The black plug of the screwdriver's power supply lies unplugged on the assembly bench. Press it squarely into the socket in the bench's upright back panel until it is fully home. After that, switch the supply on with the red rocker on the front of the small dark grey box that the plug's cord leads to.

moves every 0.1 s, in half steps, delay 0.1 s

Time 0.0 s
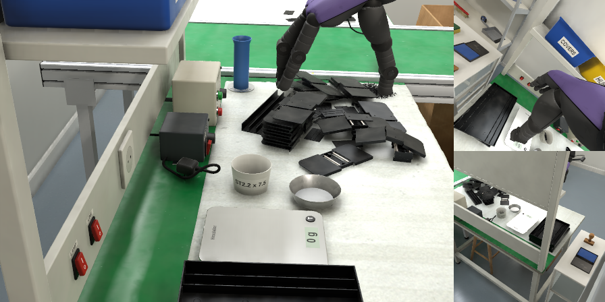C529 R529558398500600500400500508093t515490622i521603619m504605623r487605619l472601598e615519437

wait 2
Ri501500500r500493502l500498501
Ri502500500m501500500r500464501l501481507
Rm502500500r501442485l504457503
Rm502500500r503441464l509441481
Ri501500500r504464462l509454467
Rr503486474l506477471
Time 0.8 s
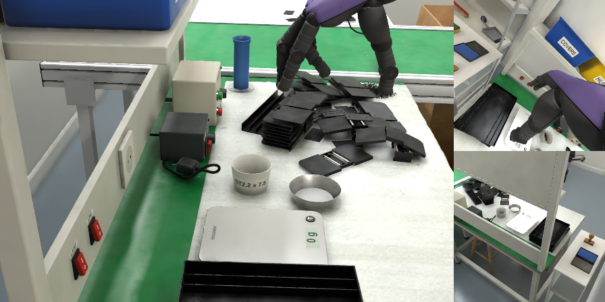C529 R529558398500600500400500508093t515490622i523603619m506605623r490535591l479539586e615519437

Rl503494489
Rr500499495l501499498
Rl501499498 B500505500
B500516500
Rr500499498l501500498 B500531500
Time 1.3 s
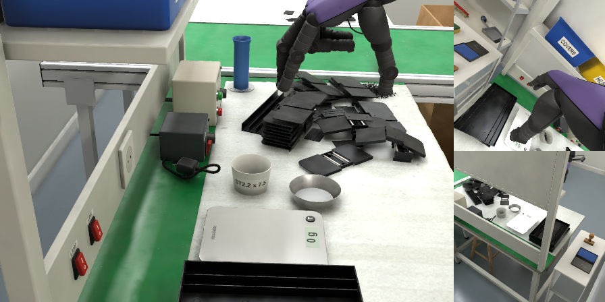C529 R529558397500600500400500508093t515490622i524603619m506605623r491532579l481533573e615519434

B500545500
Rr500500499l501500499 B500554500
B500556501
B500553501
B500545500
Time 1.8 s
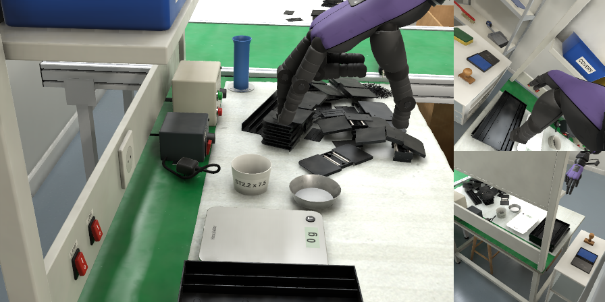C529 R527558367500600500400500507093t515490622i524603619m506605623r491531578l481532571e613519407

B500533500
B500518500
hold
hold
hold
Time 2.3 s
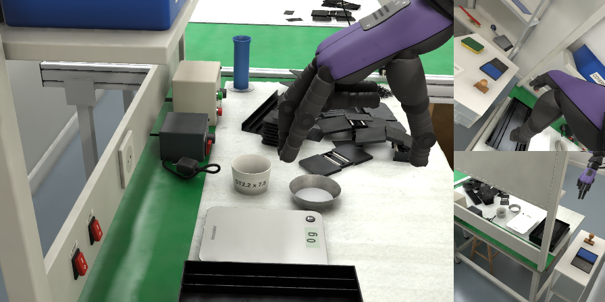C529 R527558358500600500400500508093t515490622i524603619m506605623r491531578l481532571e612519398

hold
hold
hold
R500504500
R500516500e500516500
R500532500e500534500
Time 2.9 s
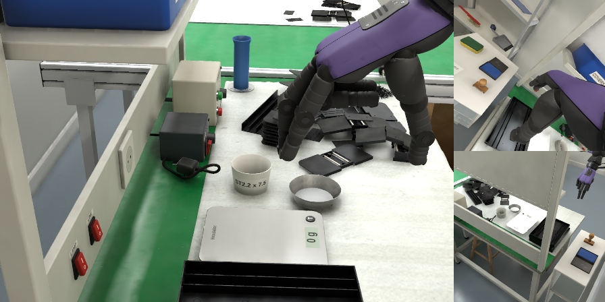C529 R526559358500600500400500507093t515490622i524603619m506605623r491531578l481532571e612520398

R500546500e500546500
R500552500e501548502
R500550500e501546502
R500544500e501544502
R500540500e500542500
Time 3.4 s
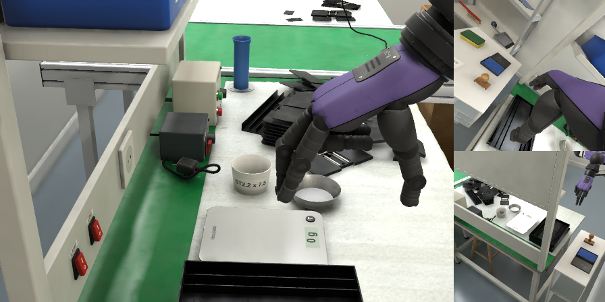C529 R527572358500600500400500508093t515490622i524603619m506605623r491531578l481532571e612533398

R500538500e498540500
R500526500e497532497
hold
hold
hold
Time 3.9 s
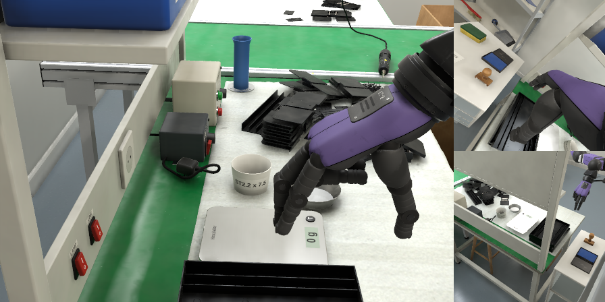C529 R527578359500600500400500508093t515490622i524603619m506605623r491532578l481532571e612539398

hold
hold
R487512517502498500500t500506500i500495502m500494500
R474524539504496501500t500512500i500490503m500488500
R460534562507492504500t500512500m500488500
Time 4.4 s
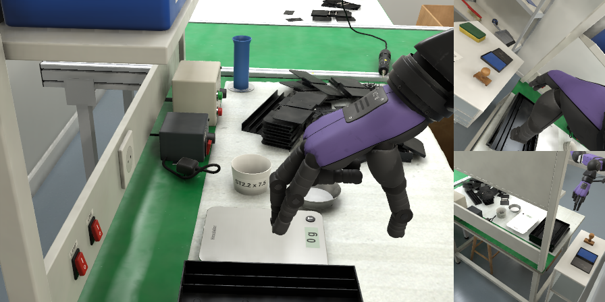C529 R524580363499600501400499506087t515496622i524598621m506599623r491532578l481532571e611541401

R453540573509490504500t500511500i500489502m500488500
R451544580509490504500t500511500i500488501m500489500
R452542583509488504500t500509500i500495501m500496500r500500499l501500499
R456540586509488504500t500499500i500497500m500498500r500500499l501500500
R457538588509488504500t500499500i500498500m500497500r500499500
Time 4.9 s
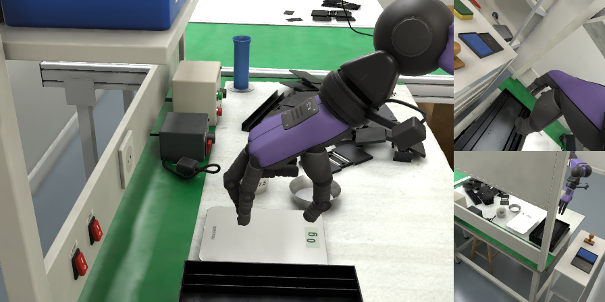C529 R511591384496599510400496495061t515510622i524586623m506586623r491532578l482532570e609551415

R460538587509488504500t500500499m500497500r500499500
R461538589509488504500t500504500
R461536589509488504500t500512499i499494500m500494499r500500498l501500499
R463534592509488504500t500501500i500499500m501500500r500501500l501500500
R465534590509488504500t500506499i500496500m500497499r500500499l501500500
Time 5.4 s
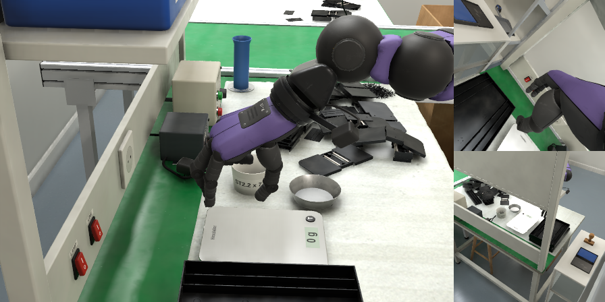C529 R499602412490598520402494482051t515515622i523581623m507581623r491531578l482532570e608558431

R466534593509486506500t500496500i500503500m500503500r500500501l500501501
R468534593509486506500
R470532596509486506500i500503500
R470532596507486506500r500500499
R473532598507486506500r500500499
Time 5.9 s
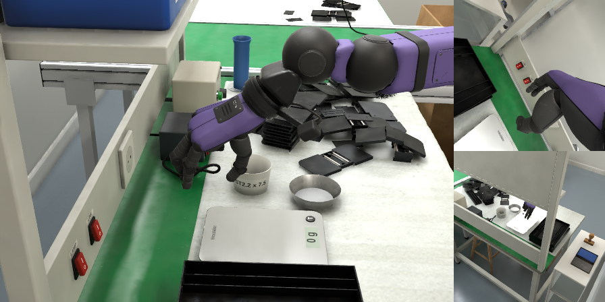C529 R492610435483595526405491470056t515513622i523583623m506583623r491531579l481533571e608561445

R476530597507486506500
R478528597504484507500
R479526600502484507500
R482524603502484507500
R487522602502484509500
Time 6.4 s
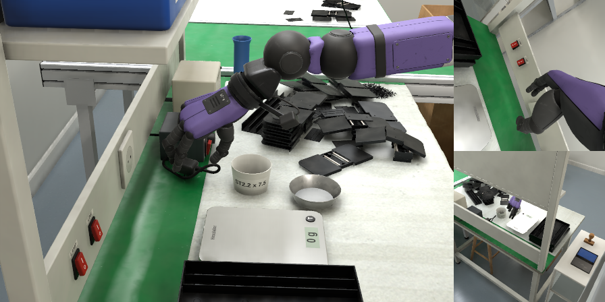C529 R486617462474593527411488456056t515512622i524583623m506583623r491531578l481533571e604560461

R493520603500484510500
R498516605498484510500
R503512602498484510500
R508508584498488510500
R510504560498492508500
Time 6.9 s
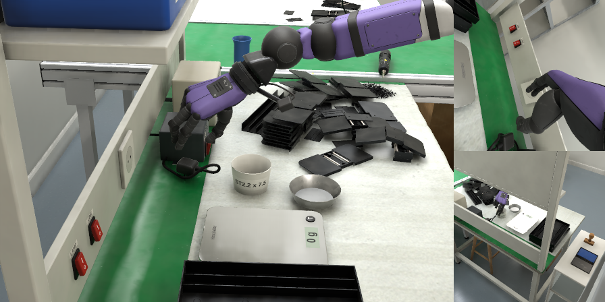C529 R486621490462590522420479444056t515512622i524583623m506583623r491531578l481533571e601554478

R507502531
hold
hold
hold
hold
R498500500
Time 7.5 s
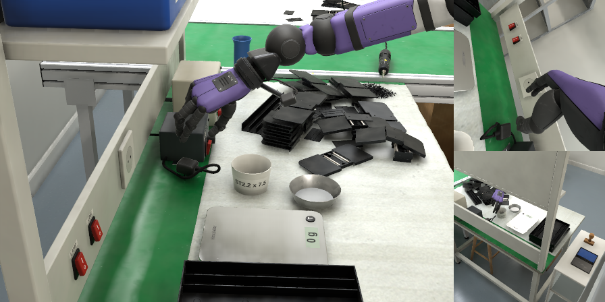C529 R486621492461589521421478443056t515512622i524583623m506583623r491531578l481533571e600552481

hold
Re504512501
hold
R502500500e506522500
Re508526500
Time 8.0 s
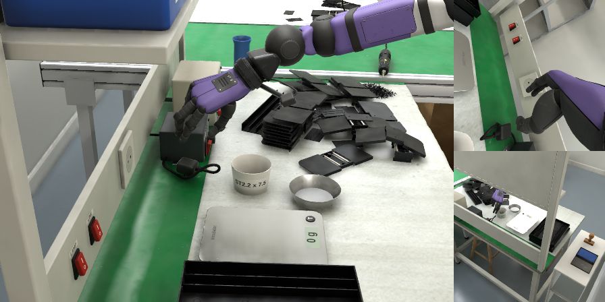C529 R486621493461589521421478443056t515512622i524583623m506583623r491531578l481533571e601555481

Re509530498
R500498500e506528500
Re506530500
Re506532500
Re506534500
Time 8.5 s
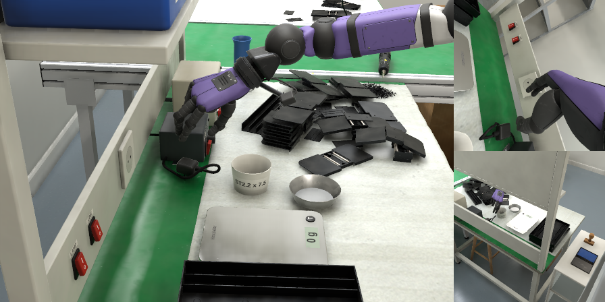C529 R486621493461589521421478443056t515512622i524583623m506583623r491531578l481533571e603563481

Re504536501
Re504538501
Re504538501
R498498500e501538502
Re500538502
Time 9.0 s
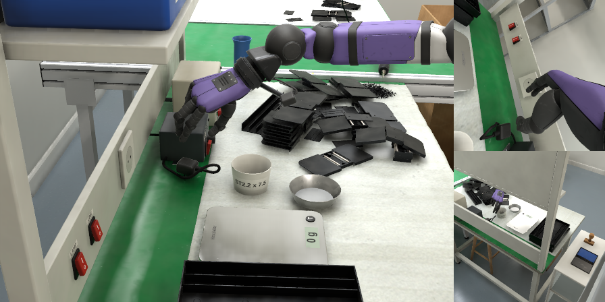C529 R486621492461589521421478443056t515512622i524583623m506583623r491531578l481533571e604573481

Re499538504
Re499538504
Re497538505
R500500500498500500500e497538505
Re494536507
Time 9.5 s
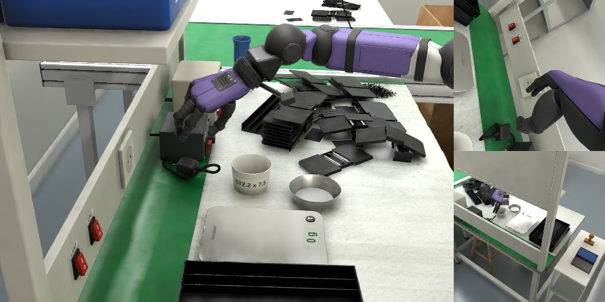C529 R486621492461590521420478443056t515512622i524583623m506583623r491531578l481533571e604584481

Re494536507
Re494536507
Re492534506
Re492532506
Re490530508
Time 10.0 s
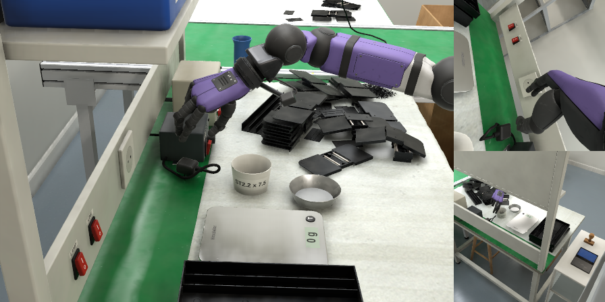C529 R486621492461590521420478443056t515512622i524583623m506583623r491531578l481533571e602594483

Re490530508
Re490528508
Re488526507
Re487526509
Re487526509
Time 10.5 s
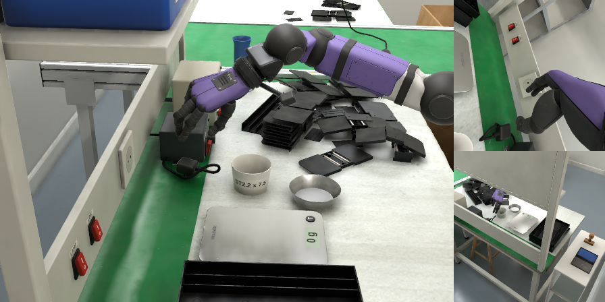C529 R486621492461590521420478443056t515512622i524583623m506583623r491531578l481533571e599601485

Re487524509
Re487522509
Re485522509
Re485522511
Re485520511
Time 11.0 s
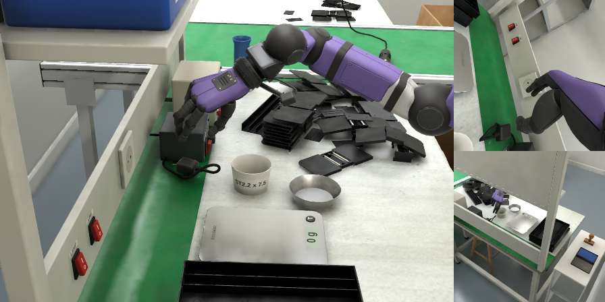C529 R486621492461590521420478443056t515512622i524583623m506583623r491531578l481533571e595608488

Re485518511
Re485518511
Re485516509
Re488512507
Re490510506
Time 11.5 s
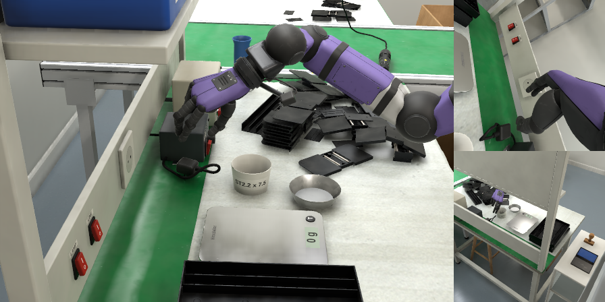C529 R486621493461590521420478444056t515512622i524583623m506583623r491531578l481533571e591612490

Re493508504
R498502500e493508504
Re493508504
hold
Re497504503
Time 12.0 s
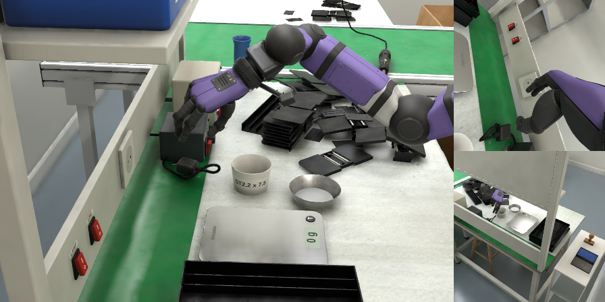C529 R486621492461590521420478443056t515512622i524583623m506583623r491531578l481533571e589614491

hold
hold
R500500500e500504502
hold
hold
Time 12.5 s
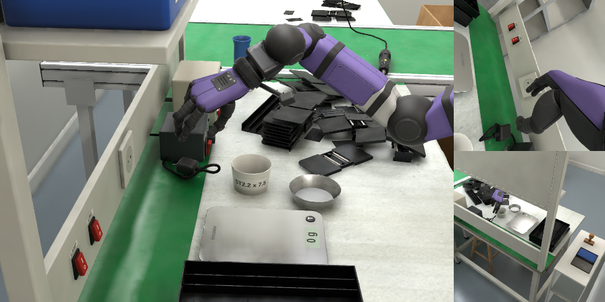C529 R486621492461590521420478443056t515512622i524583623m506583623r491531578l481533571e589615492

hold
hold
R498514510504492501500t500497500i500502500m500502500
R496526524510484502500
R495538538514476501500i500502500
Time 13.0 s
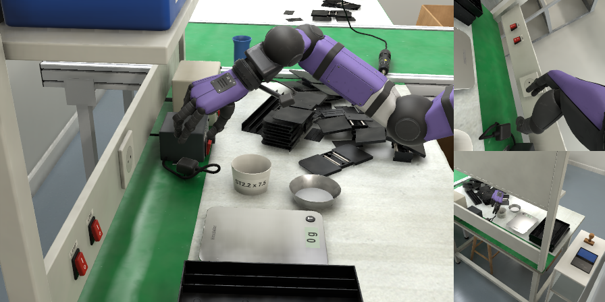C529 R486624495459589521424480438059t515510622i524585623m506585623r491531578l481533571e589615493

R495548544516470502500
R499548545516468502500
R508542541516468502500
R515526529512474501500
R516514517506482500500
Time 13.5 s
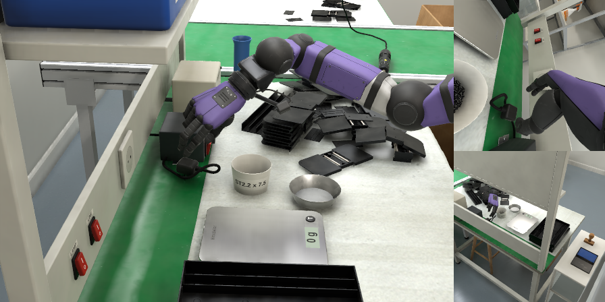C529 R487635506452585521446490417061t515510622i524586623m506585623r491531578l481533571e590609501

R511506505502490499500
hold
R500500500
R500500500500500500500
R498502501t500503500i500497500m500496500
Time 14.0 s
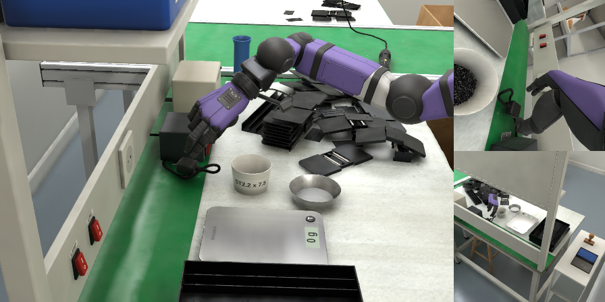C529 R488635506451585520448490415061t515510622i524586623m506585623r491531578l481533571e590608502

R493510502499500498500
R487520503499500496500t500503500i500497500m500496500
R480528505499502496500i500501500m500500501
R477534509500502494500t500508500i500497500m500496500r500500498l501500499
R480534507t500501500i500498500m500499500r500500499l501500500
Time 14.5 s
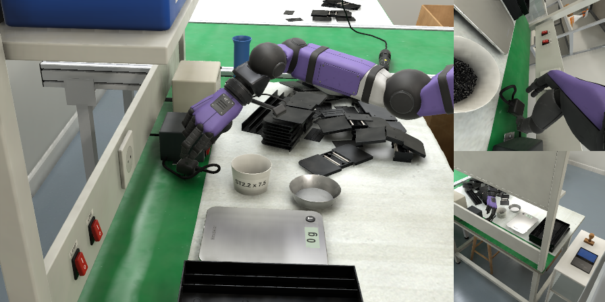C529 R483642508455587519447492415049t515516622i524582623m506579623r491531578l482533570e588604502

R482528506500502498500t500508499i500497500m500495499r500500499l501500499
R488524505t501518496i499491500m500490498r500499496l501499497
R491520504500500500500t500500501i500501500m500500499r499500500l500500501
R493512504t499491502i500502500m500506501r500500501
R496510501t499487502m500507502
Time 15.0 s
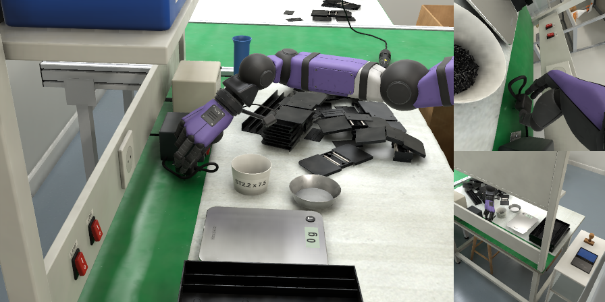C529 R481647509456588519447492416047t515518622i523580623m506579623r491531578l481532570e586600502

Rt500494500m500503501
Rt500499500
R500500500
hold
hold
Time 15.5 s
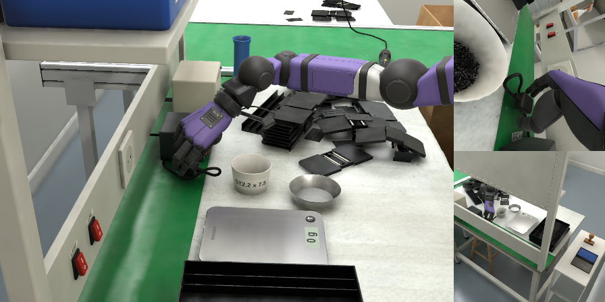C529 R480648509456588520447492416051t515515622i523580623m506581623r492531578l482532570e586600502

hold
Rt500505500i500499500m500495500
hold
Rm500494500
Rm500494500
Ri500498500m500494500
Rt500496500m500494500
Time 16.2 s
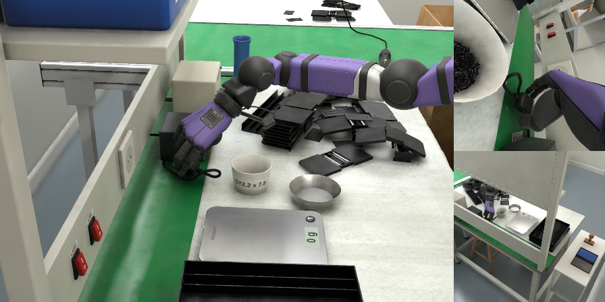C529 R480648509456588520447492416042t515519622i523579623m506573623r492531578l482532570e586600502

Rm500494500
Ri500495500m500494500
Ri500492500m500500499
Ri500492500
Ri500492500m500502500
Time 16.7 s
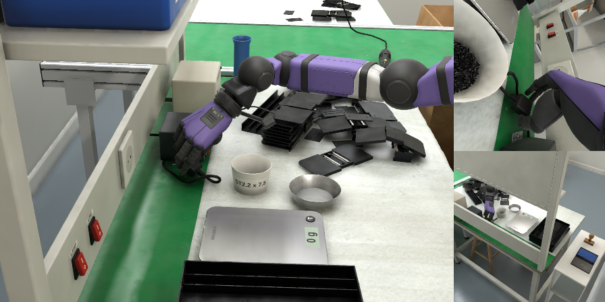C529 R480648509456588520447492416039t515515622i523570623m506568623r492531578l482532570e586600502

Ri500492499
Ri500492499
Ri500494499
Rt501517497i499494499m500493498r500500498l501500499
Rt503532491i498489497m499486495r500499496l501499496
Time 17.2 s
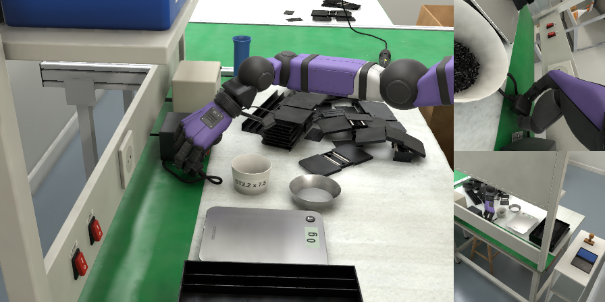C529 R480648509456588520447492416034t514516622i524563623m506567623r492531578l482532570e586600502

Rt505541485i497482494m499482492r500499496l502499496
Rt505537486i497479493r500499496l502499496
Rt505538485i497476492m499481491r500499496l502500496
Rm499482492r500499496l501500496
Rr500499496l501499496
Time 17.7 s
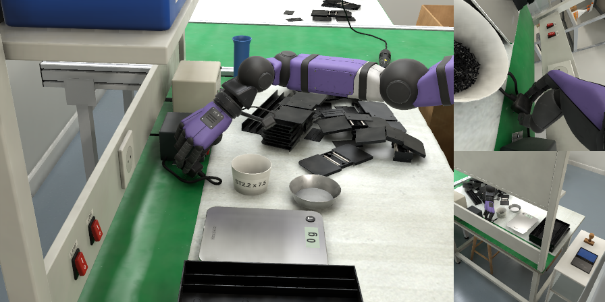C529 R481648509456588520447492416030t515519622i523564623m505565622r492530572l483531564e586600502

Rr500499496l500499496
Ri497477493r500499496
R498494500496506501500r500499496l500500498
R498482501489514501500t504539484r500500496l501501498
R494474500484526500500
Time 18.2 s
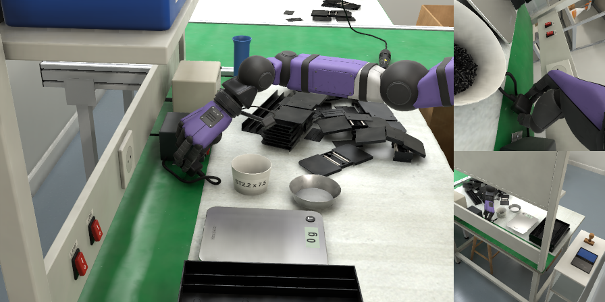C529 R480645509457588518441487420030t515518622i522563623m504564622r492528566l483531557e587602502

R488470499477538500500
R484474492472544503500i499479493m501484493r500500497
R482480489472544505500
R480486489471544507500
R478488488469544507500
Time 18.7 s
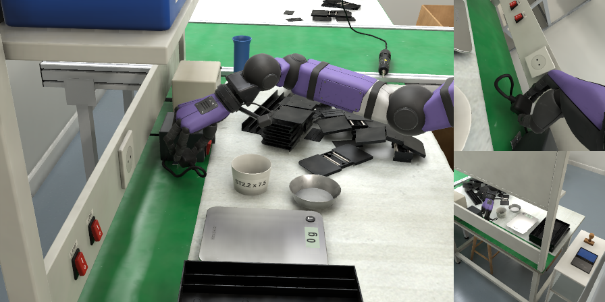C529 R476640507460591512418470452030t513518622i524562623m506564622r492529565l484531556e590615495

R481490487469544509500
R481490485468542511500
R485492484468542511500
R485490484468542511500
R487490484468542511500
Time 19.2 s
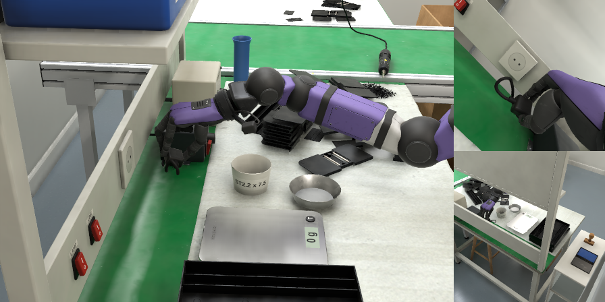C529 R471637503454589500411454503030t511518622i524561623m506564622r492529564l484531556e594626485

R489490485468540513500
R492490483468540513500t509541484l500500501
R494490482466540512500
R493490480466538514500
R493488478466538514500
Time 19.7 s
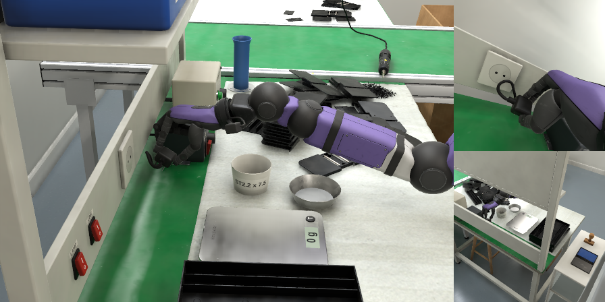C529 R469635499444582492424453545030t512518622i524561623m506564622r492528564l483531557e597632474

R496488476466538514500
R497490472465536516500t509541483
R497492470465536518500
R499492471466536520500
R500494469467534523500m500486494
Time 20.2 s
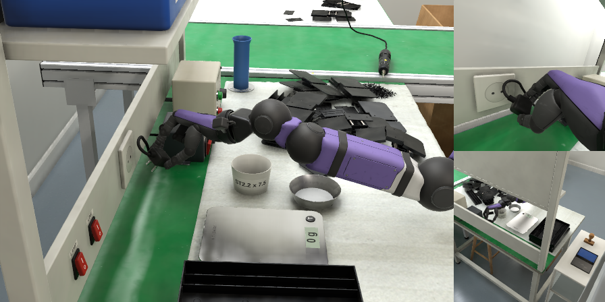C529 R468633493428569488453465581030t515517622i524561623m506563622r492528564l483531557e596634462

R502498468469534525500
R504500468470534528500
R503500470471532532500
R505500472473530534500
R508502477476528537500
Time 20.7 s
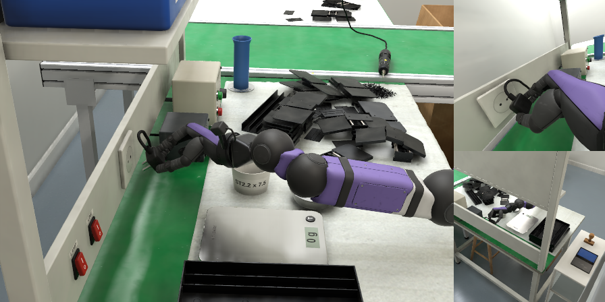C529 R469632486410544496488484598030t518518622i524562623m507562622r492528564l483531557e596634452

R505504479480526540500t501541484i496479493
R502506484481524543500
R499504489484520539500
R493500494490512531500
R493498496495506519500t499540483i500477492m499487494
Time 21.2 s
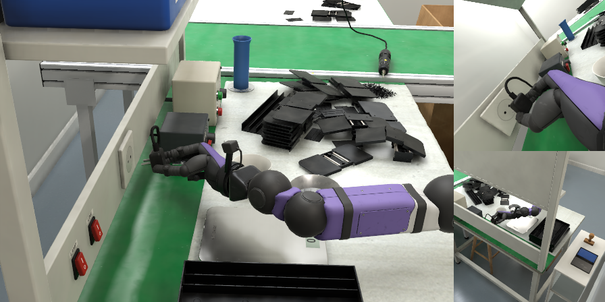C529 R469633483401509510510502599029t519519622i520564623m506562622r492528564l483531557e594631446

R494498499498504510500
R496498499499502504500t498539484i500476492
R499498498
R500498498502500500500
Rt498538485m500485494
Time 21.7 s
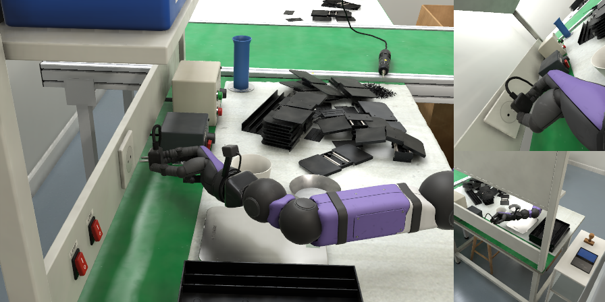C529 R469632483401506511511503599030t517520622i520565623m505564622r492528564l483531557e593630446

hold
R496498499504500499500
R490498498513500499500
R484496496517500498500
R484494496519500497500t499537485m500483492
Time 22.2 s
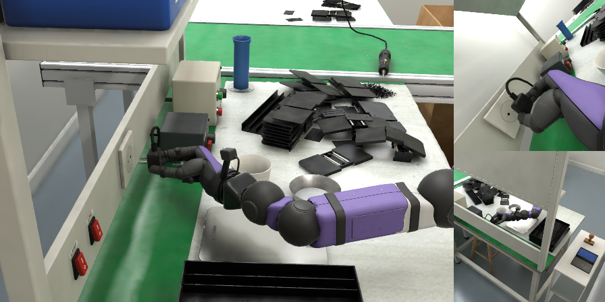C529 R467632483401507512511496599030t515520622i520565623m505564623r492528564l483531557e591627445

R488494497515498498500
hold
R499498498
hold
Rt498537485
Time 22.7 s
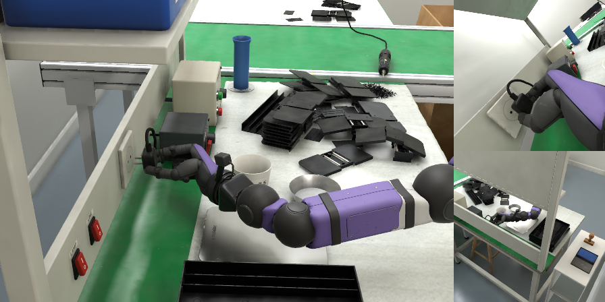C529 R466632483401507511510490599030t514520622i520565623m504564623r492528564l483531557e590626445

hold
hold
hold
hold
hold
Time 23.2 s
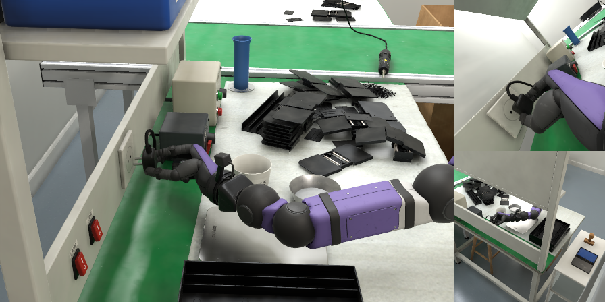C529 R466632483401507511510490599030t511521622i520565623m504565623r492528564l483531557e590626445

R499496498e500512500
Re500526500
Re500534498
Re500532500
R499496498t502536486e500528500
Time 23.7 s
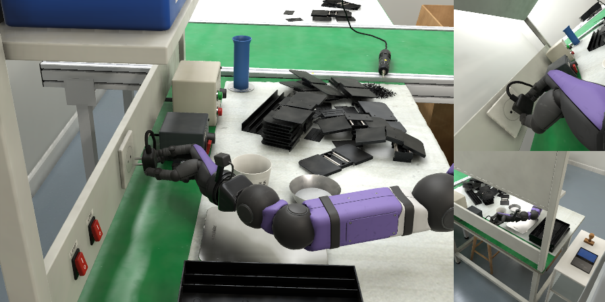C529 R466632483401507511510490599030t511521622i520565623m504566623r492528564l483531557e590632445

R499498498e500520500
Re498510500
hold
hold
hold
hold
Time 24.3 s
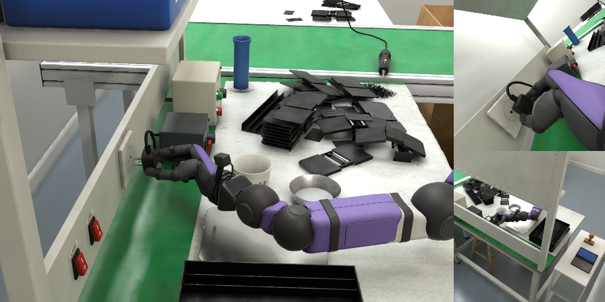C529 R466632483401507511511490599030t511520622i520565623m504566623r492528564l483531557e590635445

R499496498493502502500
R499494498486504505500
R497494497486504507500t503536486m501481491
R497496497486504505500
R497498497491502502500
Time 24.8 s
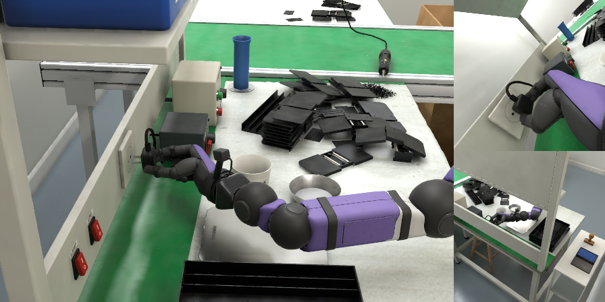C529 R465631483401505514514500599030t511520622i520565623m506565623r492528564l483531557e588632444

R493498496
R492498498
R490498500
R490498500t504536486
R490498498
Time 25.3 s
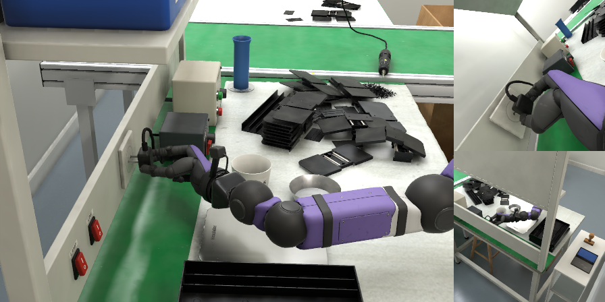C529 R463631483401505514514502599030t511520622i520564623m506565623r492528564l483531557e586630444

R492500498
R492500498
R494498499
hold
hold
R490498500
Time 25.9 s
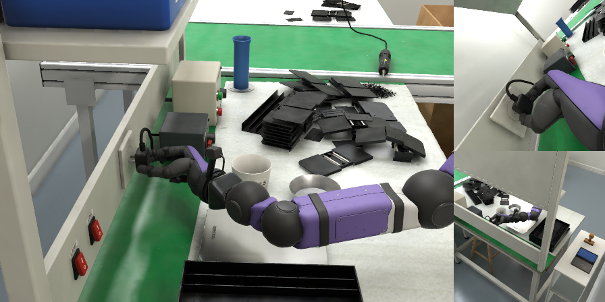C529 R462632483401505514514502599030t512520622i520565623m506565623r492528564l483531557e585628444

R484498500t504536486
R480496499
R478496499
R480496499500498500500
R477496500
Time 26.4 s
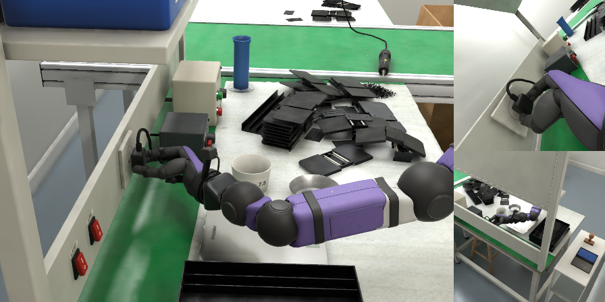C529 R460632483401505513513502599030t512520622i520565623m506565623r492528564l483531557e582623444

R473494499
R469494500t506538485i500478493m499482492
R467494500
R469492500500498498500
hold
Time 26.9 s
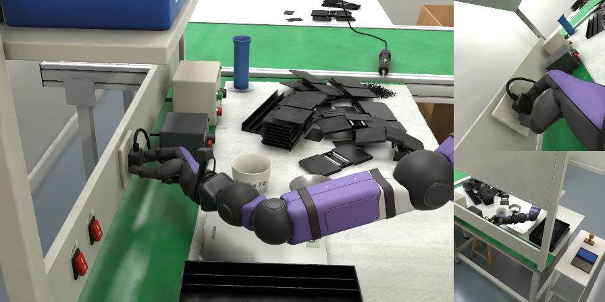C529 R458633483401505513513502599029t514520621i522564623m507565622r492528564l483531557e578617444

R475492500500498500500
R484492500
R494492499500500500500
R500492498
R507492498501502502500
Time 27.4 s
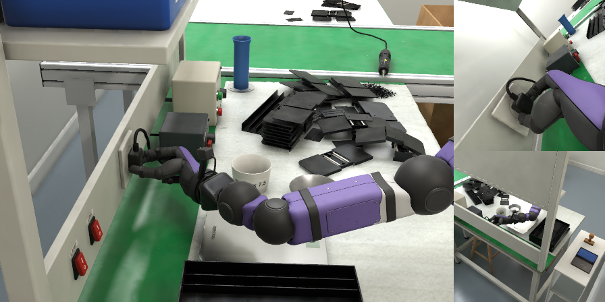C529 R459632483401506513513502599030t514520621i522565623m507565622r492528564l483531557e581623444

R507494498
hold
hold
R504496499t504529491i500483495m499486494
Rt501510498i500494499m499495498r500500499
R519496499t500499500i499501500m500501500r500500499l499500500
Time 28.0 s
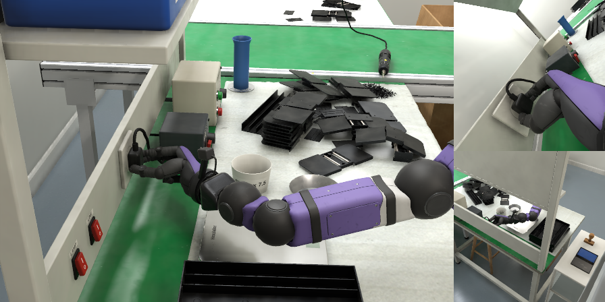C529 R459632483401505513513502599030t514520622i523565623m507565623r492528564l483531557e582623444

R538496497498500500500t500498500i499502500m500502500r499500500l500500499
R551500501492498492500t501497500i499504500m501503500r499500500l501500500
R550502504485496484500t500496500i500504500m500504500r500500501l501500500
R528498505488496489500t501492500i500512500m500512500r500500503l500499505
Ri501514499m499513500r500502509l500500509
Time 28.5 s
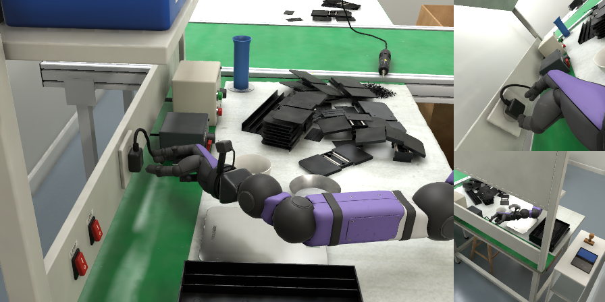C529 R469631483401513510511508599044t514514622i521573624m507573623r492528566l483530557e592637445

Rt501497500i502511499m499510500l500500506
Rt501501500r500501505l500502508
Ri501501500r499501505
R500500500t500501500r499501503l500501503
Rr499501503l500501502
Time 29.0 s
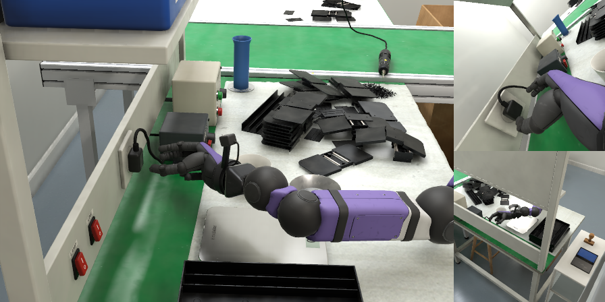C529 R469631483401513510511509599056t515512622i523583623m506583623r492530576l482532567e592637445

R500502500l500501502e502494500
Rr500500501l500501502e504484501
Rl500500502e506476501
Re506474501
Re504474501
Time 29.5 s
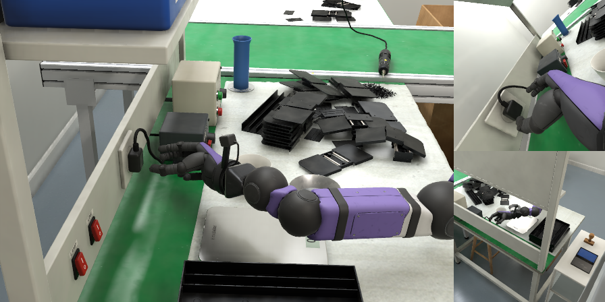C529 R469631483401513510511509599056t515512622i523583623m506583623r491531579l482532570e592632445

R500500500e504476501
Re502482500
hold
hold
hold
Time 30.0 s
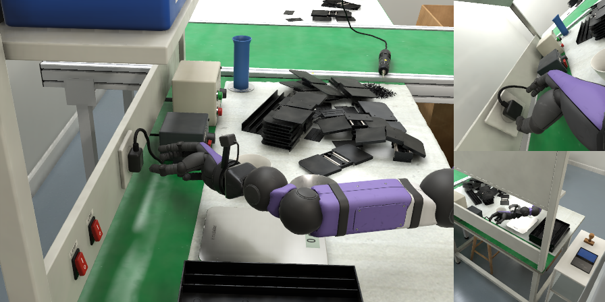C529 R469632483401513510511509599056t515512622i523583623m506583623r491531579l482532570e593629446

hold
R514492510498500493500
R529486524494502484500
R540482539491500477500
R541480550488496472500
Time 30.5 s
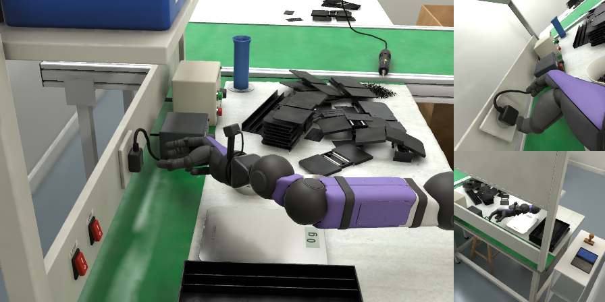C529 R476629489404526509513512598056t515512622i523583623m506583623r491531579l482532570e595631448

R546484555487494470500
R549488558487490470500
R553492561486488472500
R556498566484486473500
R556506566484484475500
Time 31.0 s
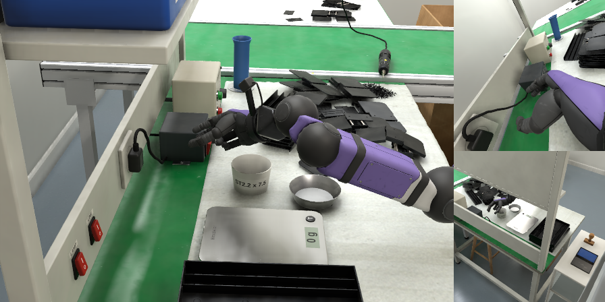C529 R489628503413548496508522597056t515512622i523583623m506583623r491531579l482532570e596633458

R554516565483482477500
R551534558483482477500
R547548551483484477500
R538548536488488481500
R527536523493492486500
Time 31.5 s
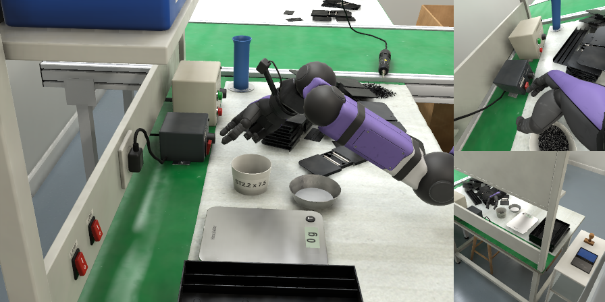C529 R503638518427563475499535594056t515512622i523583623m506583623r491531579l482532570e598633470

R514522510496496493500
hold
hold
hold
hold
hold
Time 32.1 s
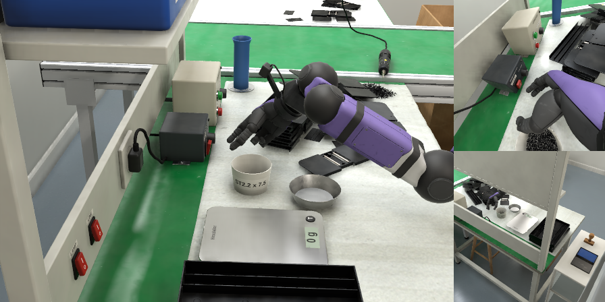C529 R505640518428564474499537593056t515512622i523583623m506583623r491531579l482532570e598634472

Rt516508501i501509499m500505501r500501501
Rt541527496i502530492m500517500r499506514l499501505
Rt552550480i503545480m499540494r494546538l492519526
Rt536565463i502543473m498551482r492584529l481558529
Rt500567456m498541480r494592500l477577507
Rt486543471l486564486
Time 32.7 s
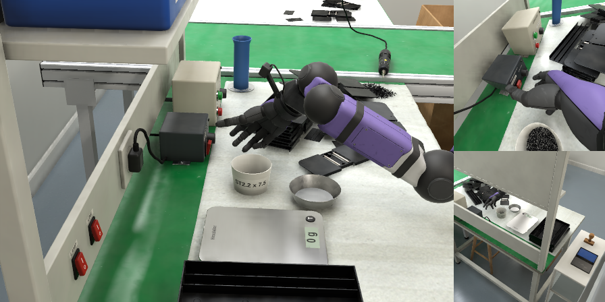C529 R505640518428564474499537593045t574572595i526633600m505631613r484595618l468570602e598634472

Rt483521487m500509491l496524489
Rt492503500i501497503m500499501r500508493l500507494
Rt495493509i502488511m500459521r500485510l500496503
Rt491485516i503482515m501407509r504432517l506465514
Rt482480516i502481514m501398472r507400486l516429502
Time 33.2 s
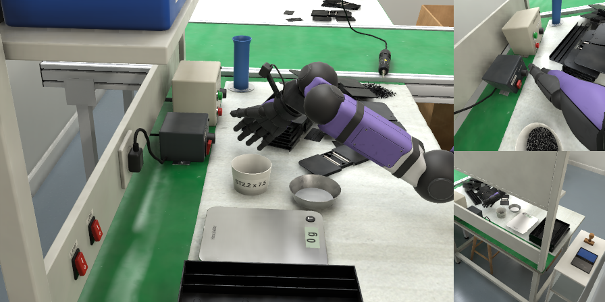C529 R505640518428564474499537593002t553596584i528627605m505598624r484610615l461603595e598634472

Rt481484510m500432452r507417457l519427475
Rm500476467r504461458l507453464
Rt494496501i500494503r502490476l507485476
Rt498498501m500498493r501498491l505498490
R498502500t499498500r500499495l503499495
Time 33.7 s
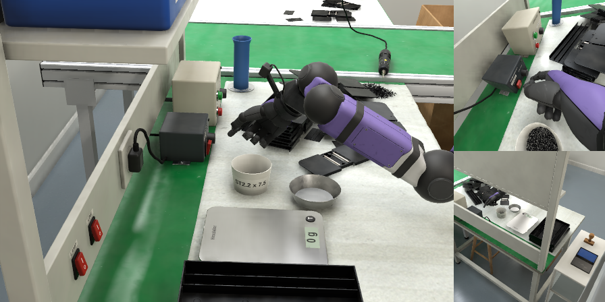C529 R505640518428565474499537593000t534580594i529613614m505530580r491527572l479530568e598634472

R482516498l502500498
R467528494t500499500l501500498
R465526493t500499500l501500499
R468514496500500500500
R475506500
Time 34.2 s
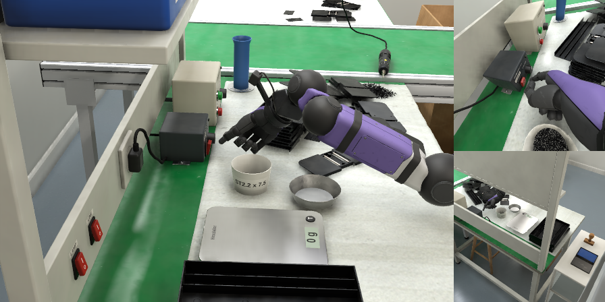C529 R497645517429565474499537593000t533578594i529611615m505529574r492526569l481529565e600635472

R482502499
R485498500
R485496500i500499501
R484494500
R484494500
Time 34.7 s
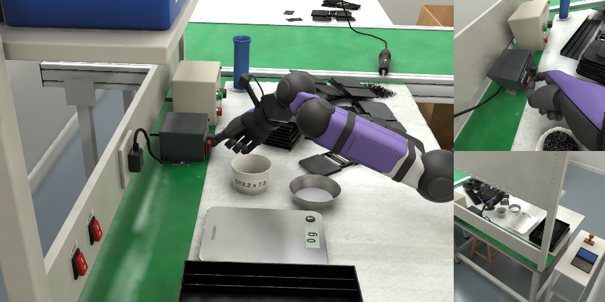C529 R494645518428565475500537593000t533578594i526611615m505529574r492526569l481529565e598633472

R486496499
R490496498i506499500
R501496496i507499500
R511498497i508499500
R511498497
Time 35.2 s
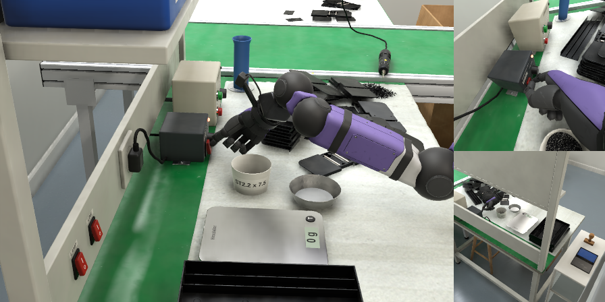C529 R494645518428565475501536593000t533578594i529611615m505529574r492526569l481529565e598633472

hold
Ri498500500
hold
R500498500
Ri499500500
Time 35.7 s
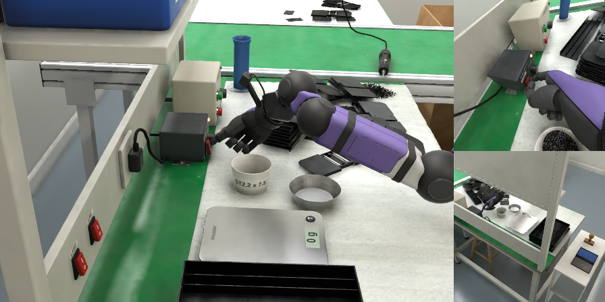C529 R495645517428565474499537593000t533578594i530610616m505529574r492526569l481529565e599634472

R508498500498500500500
R522496501496502499500
R527488501492504498500
R519474499488506497500
R506450501491506504500
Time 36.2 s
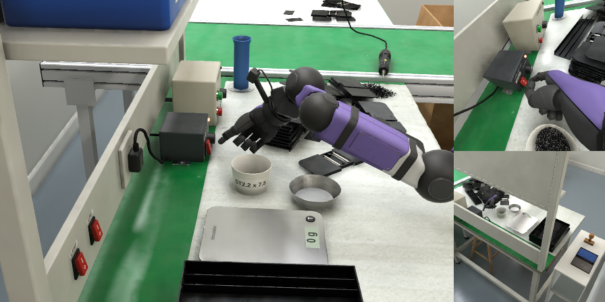C529 R500642517428564472502542591000t533578594i529610616m505529574r492526569l481529565e596632472

R499428512499506512500
R511426515508506518500
R525434508515508524500
R538454497513508524500
R544480488510508519500
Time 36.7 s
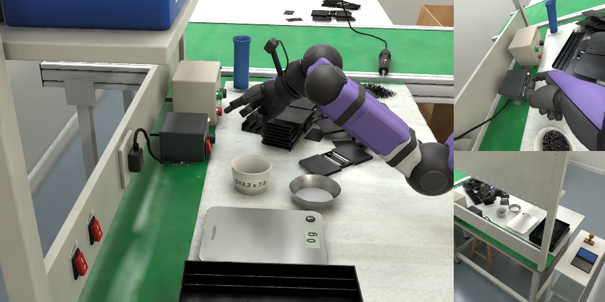C529 R506623519415550482501535594000t533578594i529610616m505529574r492526569l481529564e597632471

R533494492505506512500
R516498494
R502498499
hold
hold
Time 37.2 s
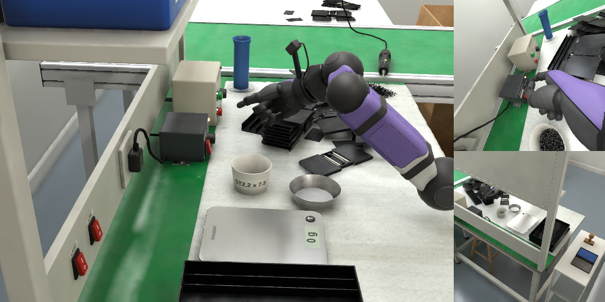C529 R509623518413547485502534594000t533578594i529610616m505529574r492526569l481529565e601636469

hold
hold
R498500501
hold
hold
hold
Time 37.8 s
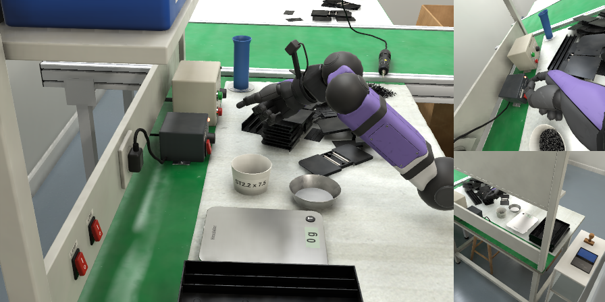C529 R509623519413548485502534594000t533578594i529610616m505529574r492526569l481529565e601636469

Rt500498503m500500501
Rt498484516i497499501m500504514r500501504l501500501
Rt493454528i495496503m500524538r499506527l500502513
Rt489434525i494494503m499551545r496540551l495523535
Rt487433512i495495502m499562532r496565545l491554537
Rt488454501m499547512r498568520l491565518
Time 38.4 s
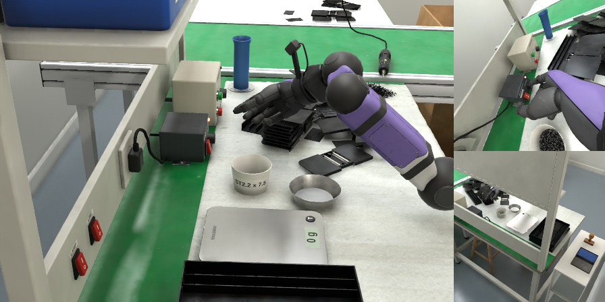C529 R509623518413548485502534594062t523514625i522605619m504576623r488562619l475552601e601636469

Rt492476497m500524501r500536502l497545500
Rm500513498r500516497
Rr500508498l501507497
hold
Rm500502500r500503499l500503499
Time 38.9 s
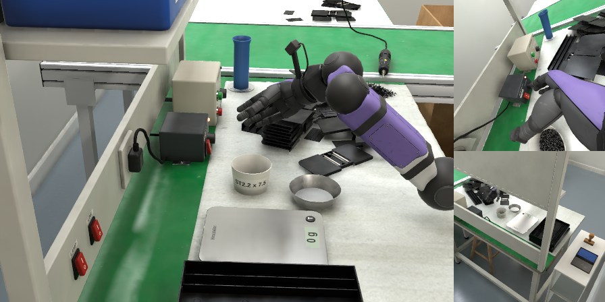C529 R509623519413548485502534594093t515490622i521604619m504604623r488605620l472599600e601636469

Rl500503498
hold
hold
hold
hold
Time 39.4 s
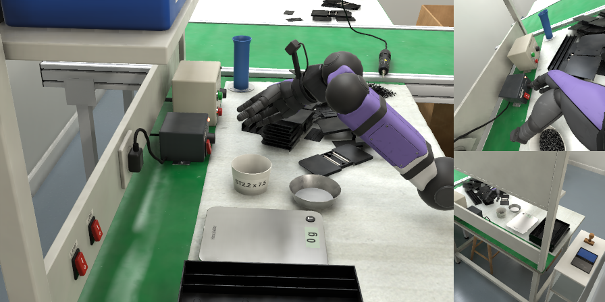C529 R509623519413548485502534594093t515490622i521604619m504605623r488606619l472602598e601636469

hold
hold
hold
hold
hold
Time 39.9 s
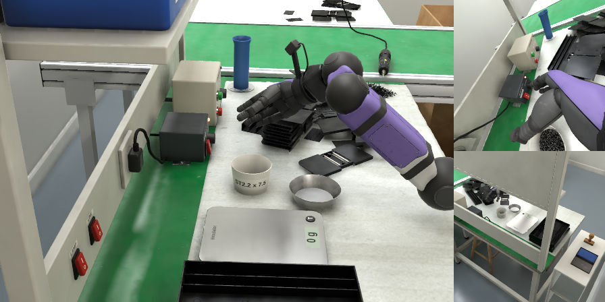C529 R509623519413548485502534594093t515490622i521604619m504605623r488606619l472602598e601636469

done
